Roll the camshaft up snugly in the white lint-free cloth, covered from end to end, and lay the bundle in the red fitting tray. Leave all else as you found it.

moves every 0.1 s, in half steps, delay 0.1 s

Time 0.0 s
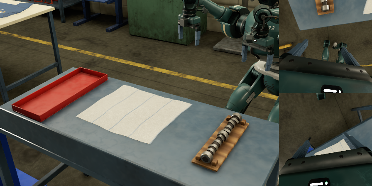C529 R555656656499600500557500418110e563615730 L614657580500600500444500583110e688616570

hold
B501499501
B504496502
B507492505
B511488507
B515485510
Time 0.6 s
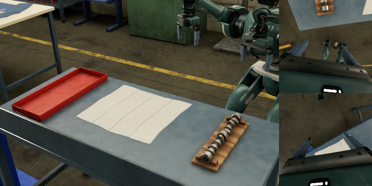C529 R554656655499600500558500418110e560615730 L613657580499600500443500582110e687616570

B519481512
B522478514
B525475516
B527472518
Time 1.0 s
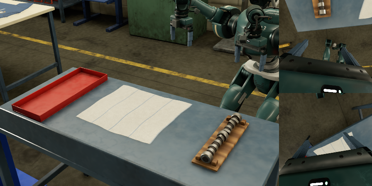C529 R544656653499600500560500420110e549615728 L606657580499600500440500580110e680616573

B530469520
B532467521
B534466522
B536464523
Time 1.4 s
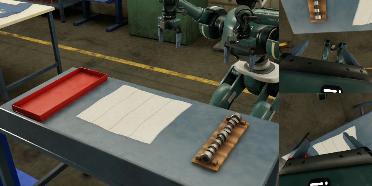C529 R529656649499600500565500424110e529615724 L595657580499600500436500577110e669616577

B537463524
B538462525
B538462525
B538462525
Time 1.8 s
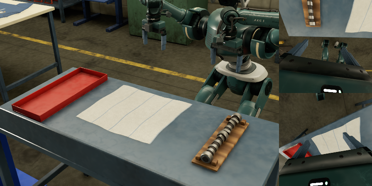C529 R510656643499600500570500429110e505615718 L581657578499600500431500572110e655616581

B538462524
B537462524
B536464523
B534465522
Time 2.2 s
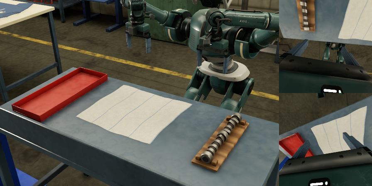C529 R491656635499600500575500434110e481615709 L567657576499600500425500567110e641616584

B533467521
B531469520
B528472518
B525475517
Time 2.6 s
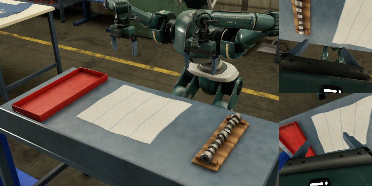C529 R475656628499600499579500439110e460615701 L554657573500600500421500562110e628616585

B522478515
B518481512
B515484510
B512488508
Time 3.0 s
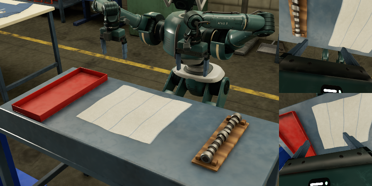C529 R464657621500600500582500442110e446615694 L546657570500600500419500558110e619616586

B508492505
B504496502
hold
hold
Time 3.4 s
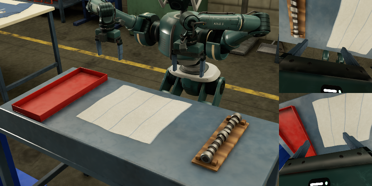C529 R460656619500600499583500444110e441615691 L543657569500600500418500557110e615616586

hold
hold
L514514478500500500465
L530530455
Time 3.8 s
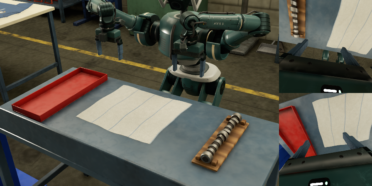C529 R461656619499600499583500444110e441615691 L543657569500600500418500557110e615616586

L544544435
L550550424
L554554420500502500500e527534491
L554556420e522530493
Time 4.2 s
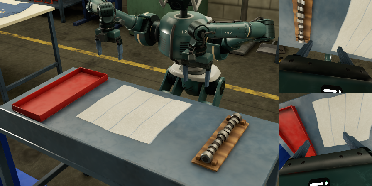C529 R461656619499600499583500444110e441615691 L551665557499600500418499557078e621622584

L554554420e515530492
L553554419e511528492
L555554418
L551552423498502499500
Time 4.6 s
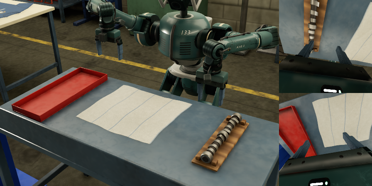C529 R461656619499600499583500444110e441615691 L563677539499600501418499558075e624629582

L543542439
L528528458
L514512478
L504504493
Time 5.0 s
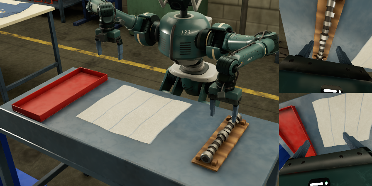C529 R461656619499600499583500444110e441615691 L572686526500600500419500558075e624634580

hold
hold
R501508507500514500460 L501524498500498500500
R501516516500528500460 L501550498
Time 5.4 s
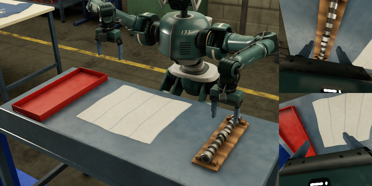C529 R461656619499600499583500444110e441615691 L572687525500600500419500558075e624634580

R501522521500536500460 L502564496
R500524522500540500460 L501562498500498500500
R501524525500542500460 L501556498
R501524525500542500462e494498524 L500550500500500500460
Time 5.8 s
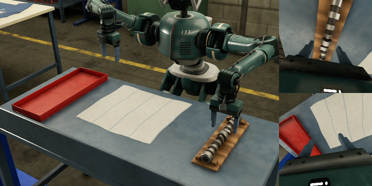C529 R461661623499600499567500425078e439616695 L572699525500600500418500557075e624639579

R502522523500540500500e497496523 L500544500500500500460
R502522523501540498500e495498522 L500538500500500500460
R500524522501542498500 L500524500500500500460
R499524524500542500500 L500508500500500500460
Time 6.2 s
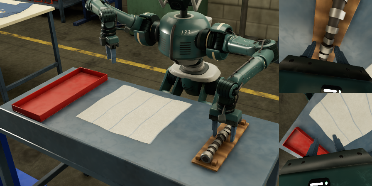C529 R461666628499600500541500409042e438615700 L572708525500600500418500557056e624642578

R501524525500540500500 L500500500500500500460
R502524523500540500500 L504502497500500500490
R502524521500542500500 L504502497500500500490
R500524522502542501500e501498521 L504502497498500499490
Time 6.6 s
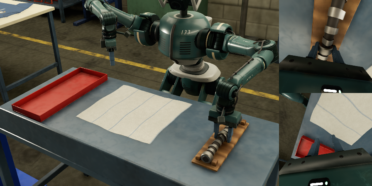C529 R461671633500600499512499401040e436616705 L572709525499600500418499557042e624642578

R500524522500540500500e501498521
R502524523500540500500e498500521 L504498497
R502524523501542498500 L504482497
R502524523501542498500 L504462497
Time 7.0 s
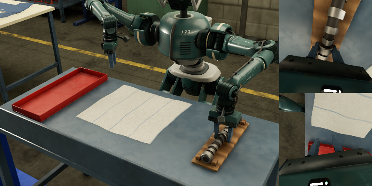C529 R461676638500600499481499402040e436616709 L572709525500600500418500557042e624642578

R502522523500540500500 L501438498
R501522525500540500500 L498422499
R500520522500534500500 L496420500499500502500
R500516518500526500500e490518511 L496438500
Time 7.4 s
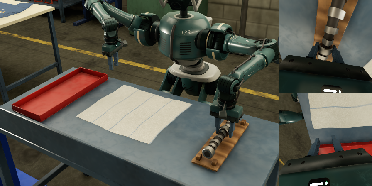C529 R461681643500600500452500412040e435618713 L573701525500600500418500557042e625640579

R499508511500514500500e491518504 L497462501
R499504506500506500500 L499482502
hold
hold
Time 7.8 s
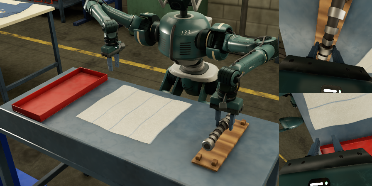C529 R461684645500600500442500419040e433620715 L572695524500600501418500557042e624638579

hold
hold
hold
L498486504
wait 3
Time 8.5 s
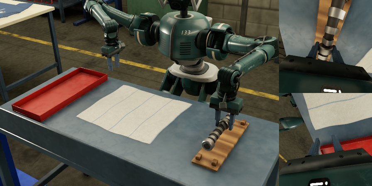C529 R461683645500600500442500419040e433620715 L572694525500600500418500557042e624638579

L481490520500510500500
L462492539500522500500
L438492560500534500500
L427494573500540500500
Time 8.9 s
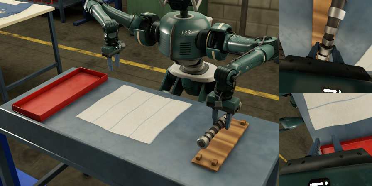C529 R461683645500600500442500419040e434620715 L569695528500600501423500563042e624638579

L419496580500544500500e476488494
L419496580500546500500e465482493
L419494580500546500500e459484492
R501498503 L419494580500546500500e453486492
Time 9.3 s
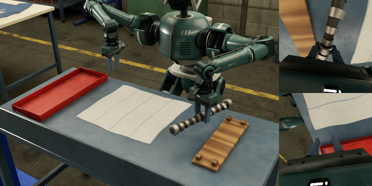C529 R461684645500600500442500419040e433620715 L552696544500600500446500584042e619636578

R501498503 L420496578500544500500e446488491
L418496577499544502500e441488492
L419496580502544501500e436488494
L419494580502546501500e429488498
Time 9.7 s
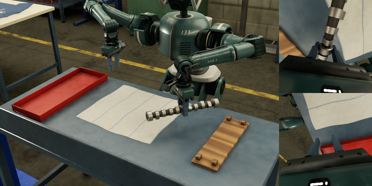C529 R461683645500600500442500419040e434620715 L535698561500600500478500597042e608634576

L420496578499546502500e424492499
L420498578499544502500e422494503
L420496578499544502500e415494508
L420494578500544500500e415498513
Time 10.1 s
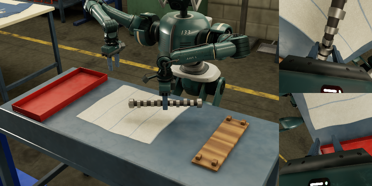C529 R461683645500600500442500419040e434620715 L517699577500600500512500599042e592633575

L420496578500546500500e412500518
L421498576501544503500e414502523
L432502566501540503500e425504524
L447510551499532502500e440510521
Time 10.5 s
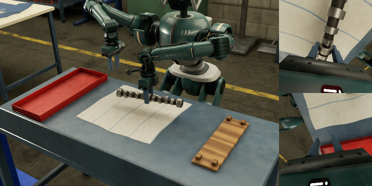C529 R461684645500600500442500419040e434620715 L500701594500600500545500589042e573634579

L466520532499518502500e458518512
L482530518e475518505
L495534504500500500500e488516501
L500532500500500500500e494514499
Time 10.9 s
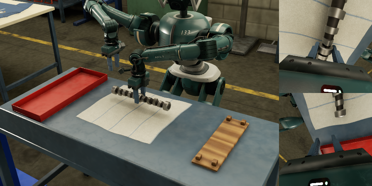C529 R461683645500600500442500419040e434620715 L492707602500600500558500581042e563638582

L503516499e498508499
hold
hold
hold
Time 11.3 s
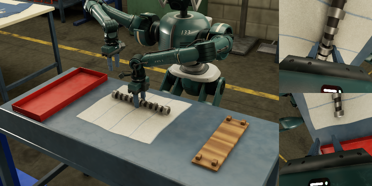C529 R461684645500600500442500419040e434620715 L491712602500600500559500581042e562640582

L502506501500500500520
hold
hold
hold
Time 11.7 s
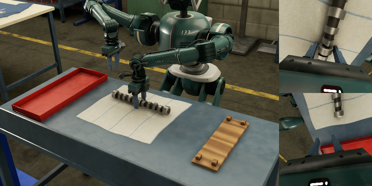C529 R461683645500600500442500419040e434620715 L492713602500600500559500581056e562640581

R502502501 L500496500
R509510500 L500472500
R519522498 L503444499e509468505
R530534499 L518428500e524458501
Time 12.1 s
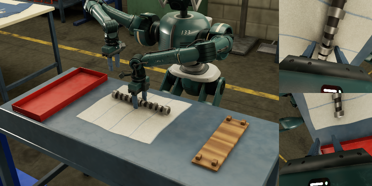C529 R462684645500600500442500419040e433620715 L492711602500600500558500581062e562639582

R537544499 L538430501e541460494
R541550499 L568460499e563474483
R541550499 L592494500e583488475
R535546498 L606512500e591496477
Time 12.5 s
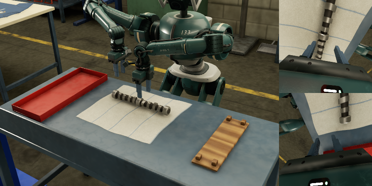C529 R469693645500600500442500419040e434620709 L499698602499600500559501581062e571632580

R528542498 L605514502e595498481
R519536498 L605514502
R512530499 L603514501501500498478
R507530499 L587522502
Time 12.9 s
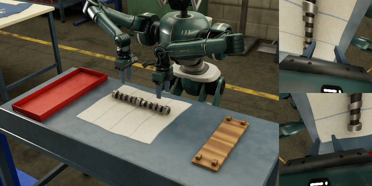C529 R475703645500600500442500419040e434621702 L522700602499600500559501581062e591631576

R504530500 L564530501
R502530501e493520487 L538538499
R500528500e489528490 L519542498
R498528499e488530492 L507544499
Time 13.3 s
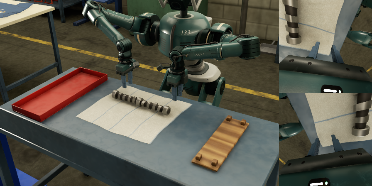C529 R476709645500600500442500419040e433624699 L536706603500600500559500581040e605635575

R500524500e496516491 L502542501
R500514500e498506495 L499526502
hold
L500510500
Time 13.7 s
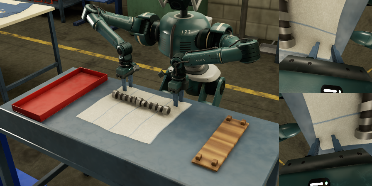C529 R476713644500600499442499419040e432628698 L537713603500600500558500581039e604638574

hold
hold
R496510498 L497510496
R494512495500500500490 L492510494500500500490
R491512491 L491510491
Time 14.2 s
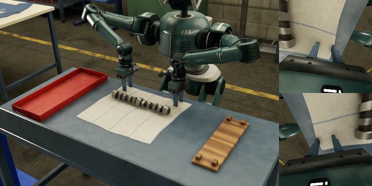C529 R476713644500600499442500419039e432628698 L537713602500600500559500581040e604639574

R491512491502500501490 L491510491500500500490
R491512491502500501490 L494510490500500500490
R493512492500500500490 L494510490500500500490
R492512494500500500490 L494510490500500500490
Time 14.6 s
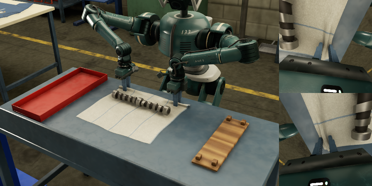C529 R475713642500600500442500419016e432628697 L535713601500600500559500581019e603639574

R492512494500500500492 L494510490498500499491
R492512494500500500495 L494510490498500499494
R492512494500500500495 L494510490500500500495
R494512495
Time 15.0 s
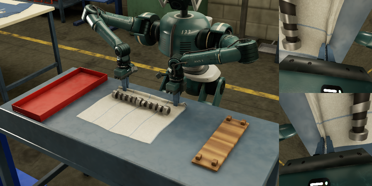C529 R474713641500600499442499419004e432629697 L534713599500600500559500581003e602639574

hold
hold
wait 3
R496490495 L497488492
R490470488 L493466483e504480506
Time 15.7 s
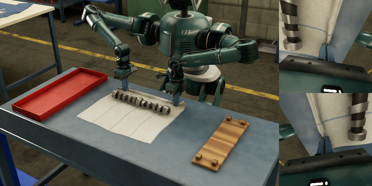C529 R473713641500600499442499419002e432629696 L534713599499600500559500581003e602639574

R481454475 L482452469e501472507
R472452463 L472452459
R466458453 L464458448
R462466451 L461466444
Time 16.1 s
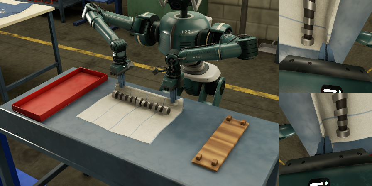C529 R469704634500600499442499419002e432626697 L529704592499600500559500581003e602635575

R462478451 L461476444
R462490451e510496471 L462488447
R464502452e509502469 L466502449
R466508456 L468510452
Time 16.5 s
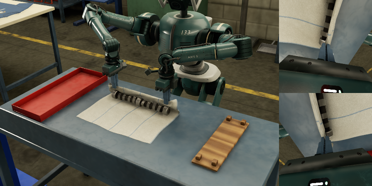C529 R461699623500600499442500419002e434626693 L521699581500600501559500581003e596635575

R471516465 L472516459
R476518472 L477518466
R486514484 L489514478
R494506495500500500516 L497506492498500499515
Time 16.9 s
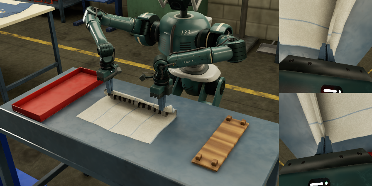C529 R456702616500600499442500419002e435628687 L515702573500600501559500581003e591637574

L501502498
hold
hold
R499502497 L498500499
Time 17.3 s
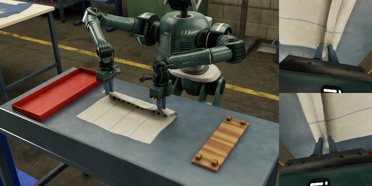C529 R456702616500600500442500419018e435629687 L515703572500600500559500581018e590638574

R489502483 L488500485e487496503
R479498471499500502540 L479498471499500502540e480496503
R481484472488500510540 L479484471489500508540
R487468482477500518540 L487468482476500517540
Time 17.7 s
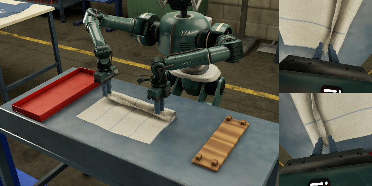C529 R453702612499600499442499419024e435630684 L512702568499600499559501581025e588637575

R496460494468500524540 L496460494465498525540
R500462500461500527540 L502462501461498527540
R501472503458500530540e500466547 L503470504460500529540
R500480500459500531540 L501478503460502529540
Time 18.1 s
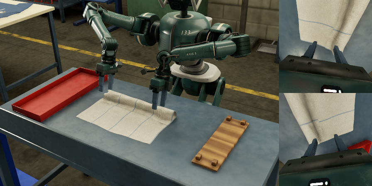C529 R452694611481595474445468423060e435624692 L512694567482595474555532577061e595633575

R500484500460500529540 L500484500460500529540
R500484500460500529536e487516525 L500486500460500529536
R499482502459500528500e484526519 L501482503459500528500
R500482500459502528500e487522507 L503480504458500530500
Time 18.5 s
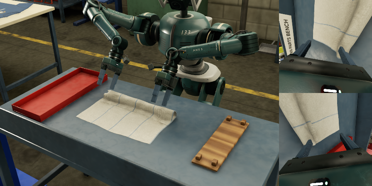C529 R452691611463577448456436437096e434622699 L512691568463577448545564563097e602631576

R502482501460500529500 L503482504459500531500
R502486501460500529500 L503486504460500529500
R503488504464500527500 L504490506465500525500e488518494
R505494507468500522500 L504494509471500521500
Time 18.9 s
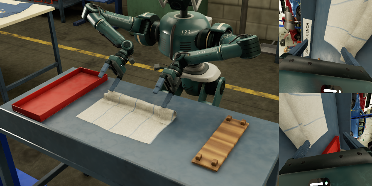C529 R452687612449550429471413460110e432627699 L513687569449549429529587540110e604634575

R508510511482500513500 L507510513482500513500
R510526512 L509526513
R507522508 L507522508
R504522505
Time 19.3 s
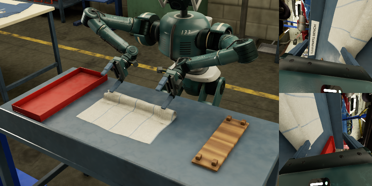C529 R454688614445535424479406472107e431632695 L514688571446535424520593529108e601638574

hold
hold
R484526478e505502491 L484524478
R467530454e504504488 L467528454
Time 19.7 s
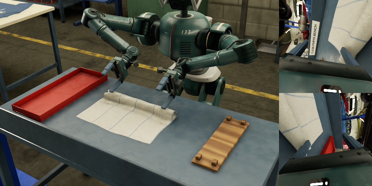C529 R454688613445534424480406472107e431632694 L514688571445535424520594528107e601639574

R454534441e500512487 L456532437
R450538434e502518479 L453538433
R450540434e494536481 L453538433
R449544433 L454542432
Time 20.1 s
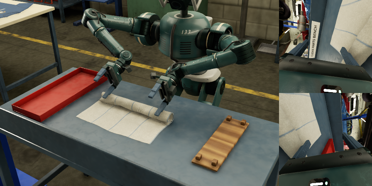C529 R445689601446536424479407471106e431633692 L505690558446536424521593529106e598640573

R447546432 L452544431
R450546436 L455542434e468522497
R454544445 L460538442e467518499
R464534457 L468530452e473514500
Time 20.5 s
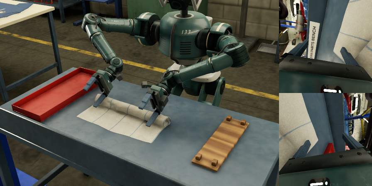C529 R435693587446538425477407470106e431638687 L495694544446538425521593531107e592642573

R477508475 L481506470
R490482493498500504500 L494480490
R516464526 L519462525
R541458557e492476538 L541456557
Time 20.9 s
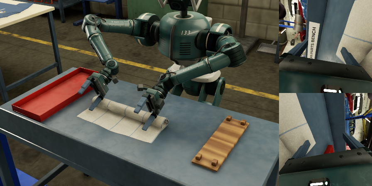C529 R432692583446539425477408468110e433638685 L492693540446539425523592532110e590641573

R549470568e495474536 L548470565
R542486558 L541484557
R527508539 L529508540
R513524518 L515526519e499508497
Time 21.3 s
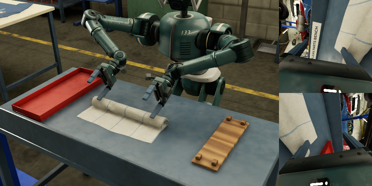C529 R441687596446537424478407470110e431634692 L501687553446538425522593531110e597638574

R491530487 L492530485e486510497
R471534460 L472532459e477512497
R456540441 L457538440e468520497
R450544436 L451542432e463522497
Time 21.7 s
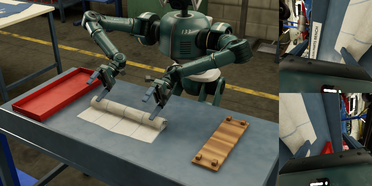C529 R439688592445535424479406472107e431635690 L499689549446536424520593529107e595639574

R450546434 L451544432e461524498
R449550433 L451546432e458528499
R449550433 L453546433e457528501
R450550436 L452546435e452530502
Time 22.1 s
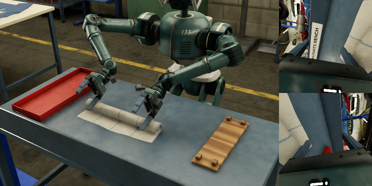C529 R428691577446537424478407471106e433638683 L488692535446537424521593530107e588641573

R456546446 L459542443
R465536458 L467534454
R479510476 L482508473
R495484497 L497480496
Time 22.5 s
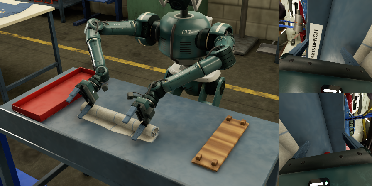C529 R421694567446539425477408469108e436641675 L481695524446539425522592532108e579645574

R520466531e491472531 L521462529
R542456558e486464545 L542456558e548466498
R550468566e485472546 L549468568e548468498
R542484558e488484537 L542486559e538480499
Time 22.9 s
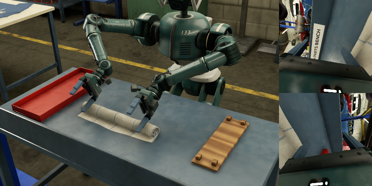C529 R426688575446538425478407469110e435636680 L487688532446538425522593531110e585640574

R529508540e492498520 L529510540
R518524523 L516524522
R507522508 L506522510
L503520504
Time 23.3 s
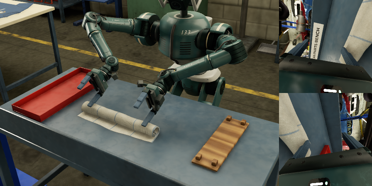C529 R431688582445536424479407471108e433635685 L492688540446536424521593530108e590639574

hold
R502522501
R499522497 L496520498
R486524479 L484524478
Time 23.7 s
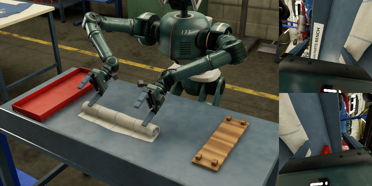C529 R432688582445535424479406471108e433635685 L492688540446536424521593529108e590639574

R470528458 L468528457
R456532441 L458532441
R452538435e516522456 L452536435e452522502
R450538434e518526451 L452540435e447522507
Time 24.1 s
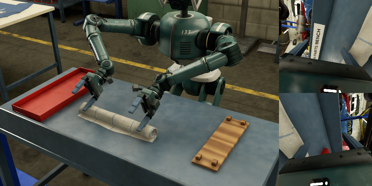C529 R425689573446536424479407471108e434638681 L485690531446537424521593530108e586641574

R450538434e522530448 L452540435
R450540434 L450540434
R452540435 L452540435
R458538442 L459536443
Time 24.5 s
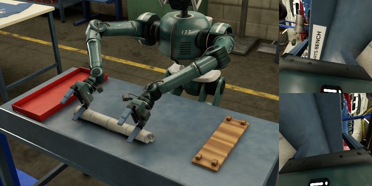C529 R415693560446538425477407470108e439642671 L475693517446538425522592531108e574645576

R464530452502500501500 L466530451501502498500
R473512466509500496500 L476508463508500493500
R479490476516500490470e521502477 L482486473516500486500e465502516
R496468482517496484500e514494487 L503464486521500486500e493488505
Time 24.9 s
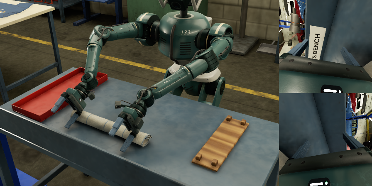C529 R409696551447545428474410464110e445646662 L469696508448545427526589537110e564649579

R515464492520492474500e509488496 L533458506524500483500
R539472502518486469500e498484508 L561464525523502482500
R561484513514480464500 L581476539521502486500
R572492521510478463500 L592484545517500489500
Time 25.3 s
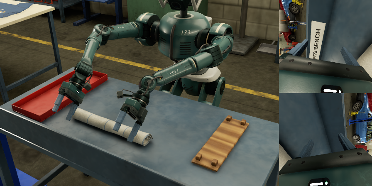C529 R414689550463563432461423450078e446644661 L478688511455563437537578551110e568643578

R575492525510478463500 L595484546516500490500
R576494528510478463500 L595484546517500489500e592462495
R578494528508478462500 L598486546517500489500e588468500
R576494528508478462500 L595486546517500489500e585474505
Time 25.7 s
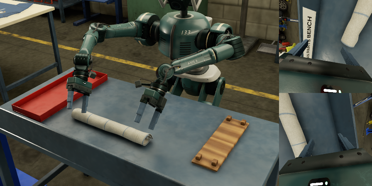C529 R430688556493574434451440437078e441643667 L498685520460573445543568559110e588635575

R572494526510478463500 L595486546517498489500e583480509
R568506521516484463500 L595486546518498487500e581486512
R561516518524492467500 L594486546517500489500e579492513
R552524513527496473500 L579490538514500489500e567496514
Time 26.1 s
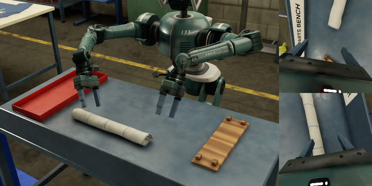C529 R445688561522579442446461426078e439646669 L518681530467582454548557567110e606630577

R538524508526498480500 L560492528511500492500e546498512
R522520505518500487500 L535496516
R508510502510500494500
L502500501501498498500
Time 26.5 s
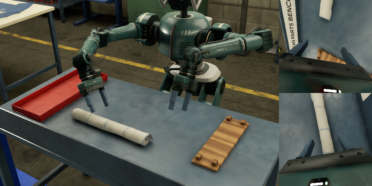C529 R452692563533583455443480420078e444649663 L529680536470586459551551570110e617630580

R498502499500500500500
hold
R505514494502500501500
R518532487504500502500
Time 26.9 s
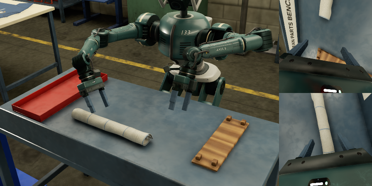C529 R452692563534583456443481420078e445649662 L529680536471587459550550570110e617630580

R525546481506500501500
R524548479506500501500
R522546480
R519542480502500501460
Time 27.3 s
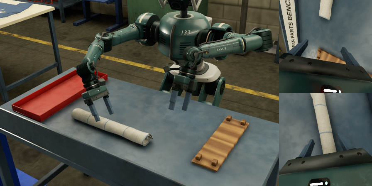C529 R457701559533585460443484419078e450653656 L529680536471587459550550570110e617630580

R515538483502500501460
R514536482500500500460
R508526488500500500460
R505512496500500500460
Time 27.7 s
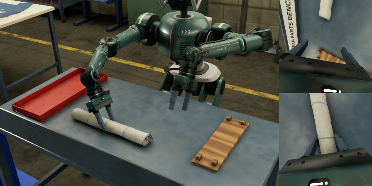C529 R460709555533585460443484419053e455658651 L529680536471587459550550570110e617630580

R504506500500500500460
R504506502500500500490
R504506502502500501490
R504506502502500501490
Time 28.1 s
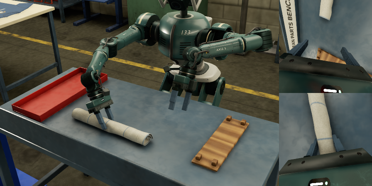C529 R460709555533585459443483420045e456658651 L529680536471587459550550570110e617630580

hold
hold
R506490505
R509466509
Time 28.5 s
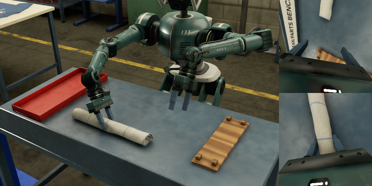C529 R460709555532585459443483420045e455658651 L529680536471587459550550570110e617630580

R512436513
R512412513 L502498501
R512406513496500498500
R506412514
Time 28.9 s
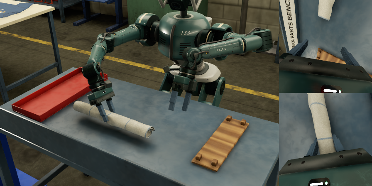C529 R462699557532586461443485419044e453652654 L529680535471587459550550570110e617630580

R503438511
R501464507
hold
hold
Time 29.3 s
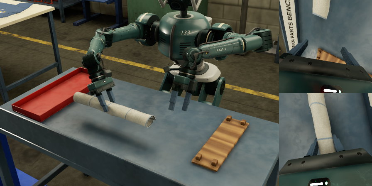C529 R463691559533586461443485419044e451647656 L529680535471587459550550570110e617630580

hold
hold
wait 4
R499488502
R490488511498506499500
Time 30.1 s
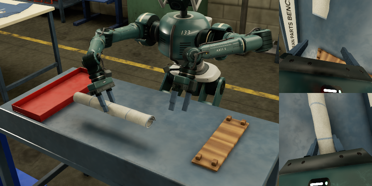C529 R463690559532586461443485419044e451647656 L529680535471587459550550571110e617630580

R475488528498514499500
R452488550498526499500e442478565
R439488567498536499500e433472587
R429488578498542499500e437470598
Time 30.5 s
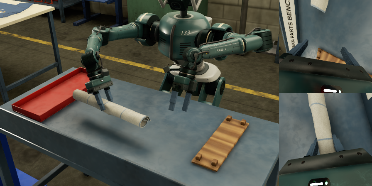C529 R458691564528586458435485425044e444645663 L529680535471587460550550571110e617630580

R427488582498544499500e447470599
R425488581498546499500e458472595
R427486582498544499500e467476591
R427486582497544501500e474480586
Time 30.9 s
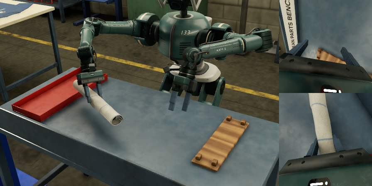C529 R442691580514586451415485450044e433639683 L529680535471587459551550570110e617630580

R427486582497544501500e481482585
R427486582498544499500e486486580
R424486583498544499500e490490576
R424486583499546502500e494494573
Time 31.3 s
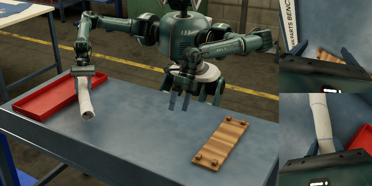C529 R426691597497586449403485479044e428636701 L529680535471587460551550571110e617630580

R426488583499544502500e496500570
R429486583497544501500e498504569
R428486584497544501500
R428486584499544502500e499524563
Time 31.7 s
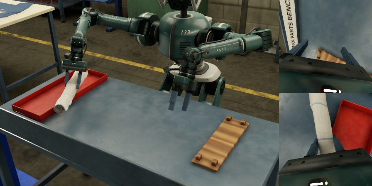C529 R410691615481586452402484512044e427636716 L529680535471587459550550570110e617629580

R428486584500544500500
R434492581500544500500
R440496573499544502500
R462514552499534502500
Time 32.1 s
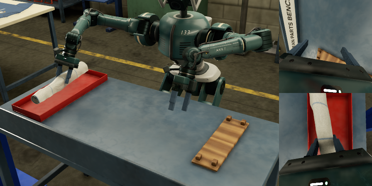C529 R394691632467586461411485543044e427641728 L529680535471587459551550570110e617630580

R486540527
R509556505
R517550493
R520536488
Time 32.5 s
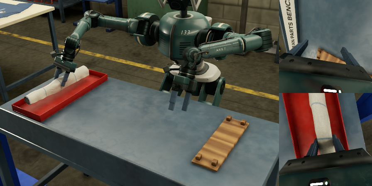C529 R389701639461586467419485556044e427645731 L529680535471587459551550570110e617630580

R520530488
R515520492
R512510499
hold
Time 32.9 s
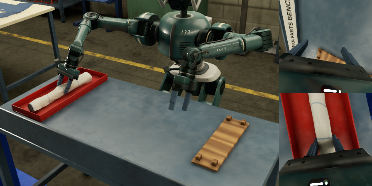C529 R392708636460585466419484556044e426646728 L529680536471587459550550570110e617629580

hold
hold
R503518504501500498526
hold
hold
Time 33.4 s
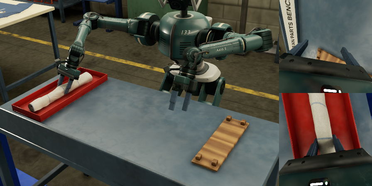C529 R392708636460585466419484556049e426647728 L529680536471587459550550570110e617630579

hold
hold
hold
R504494502
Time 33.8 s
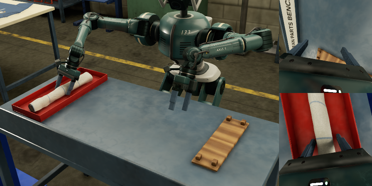C529 R392709637460585465419484556069e426647729 L529680536471587459550550570110e617630579

R507468504
R509440509
R512426515
R519420525
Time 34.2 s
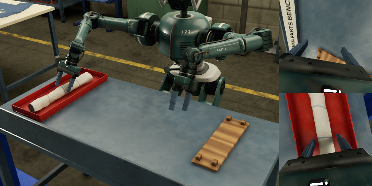C529 R394702637460585466419484556070e427646730 L529680535471587459550550570110e617630579

R530418542
R537416555
R542418559
R538430553
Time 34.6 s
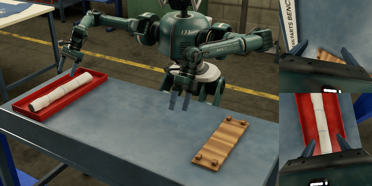C529 R399684646460585466419484556070e429646739 L529680536471587459550550570110e617630580

R528450541
R518470527
hold
hold
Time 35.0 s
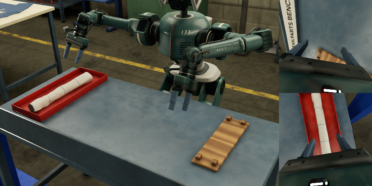C529 R406673655460585466419484556070e432648746 L529680536471587459550550570110e617630580

hold
R500500500
hold
hold
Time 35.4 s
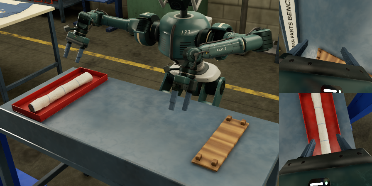C529 R406673655460585466419484556070e432648746 L529680536471587459550550570110e617630580

hold
hold
hold
hold
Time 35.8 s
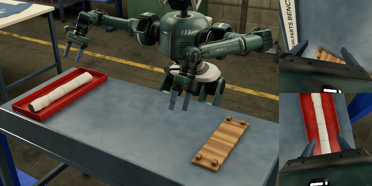C529 R406673655460585466419484556070e432648746 L529680536471587459550550570110e617630580

hold
hold
hold
hold
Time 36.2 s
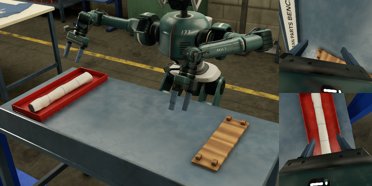C529 R406673655460585466419484556070e432648746 L529680536471587459550550570110e617630580

done
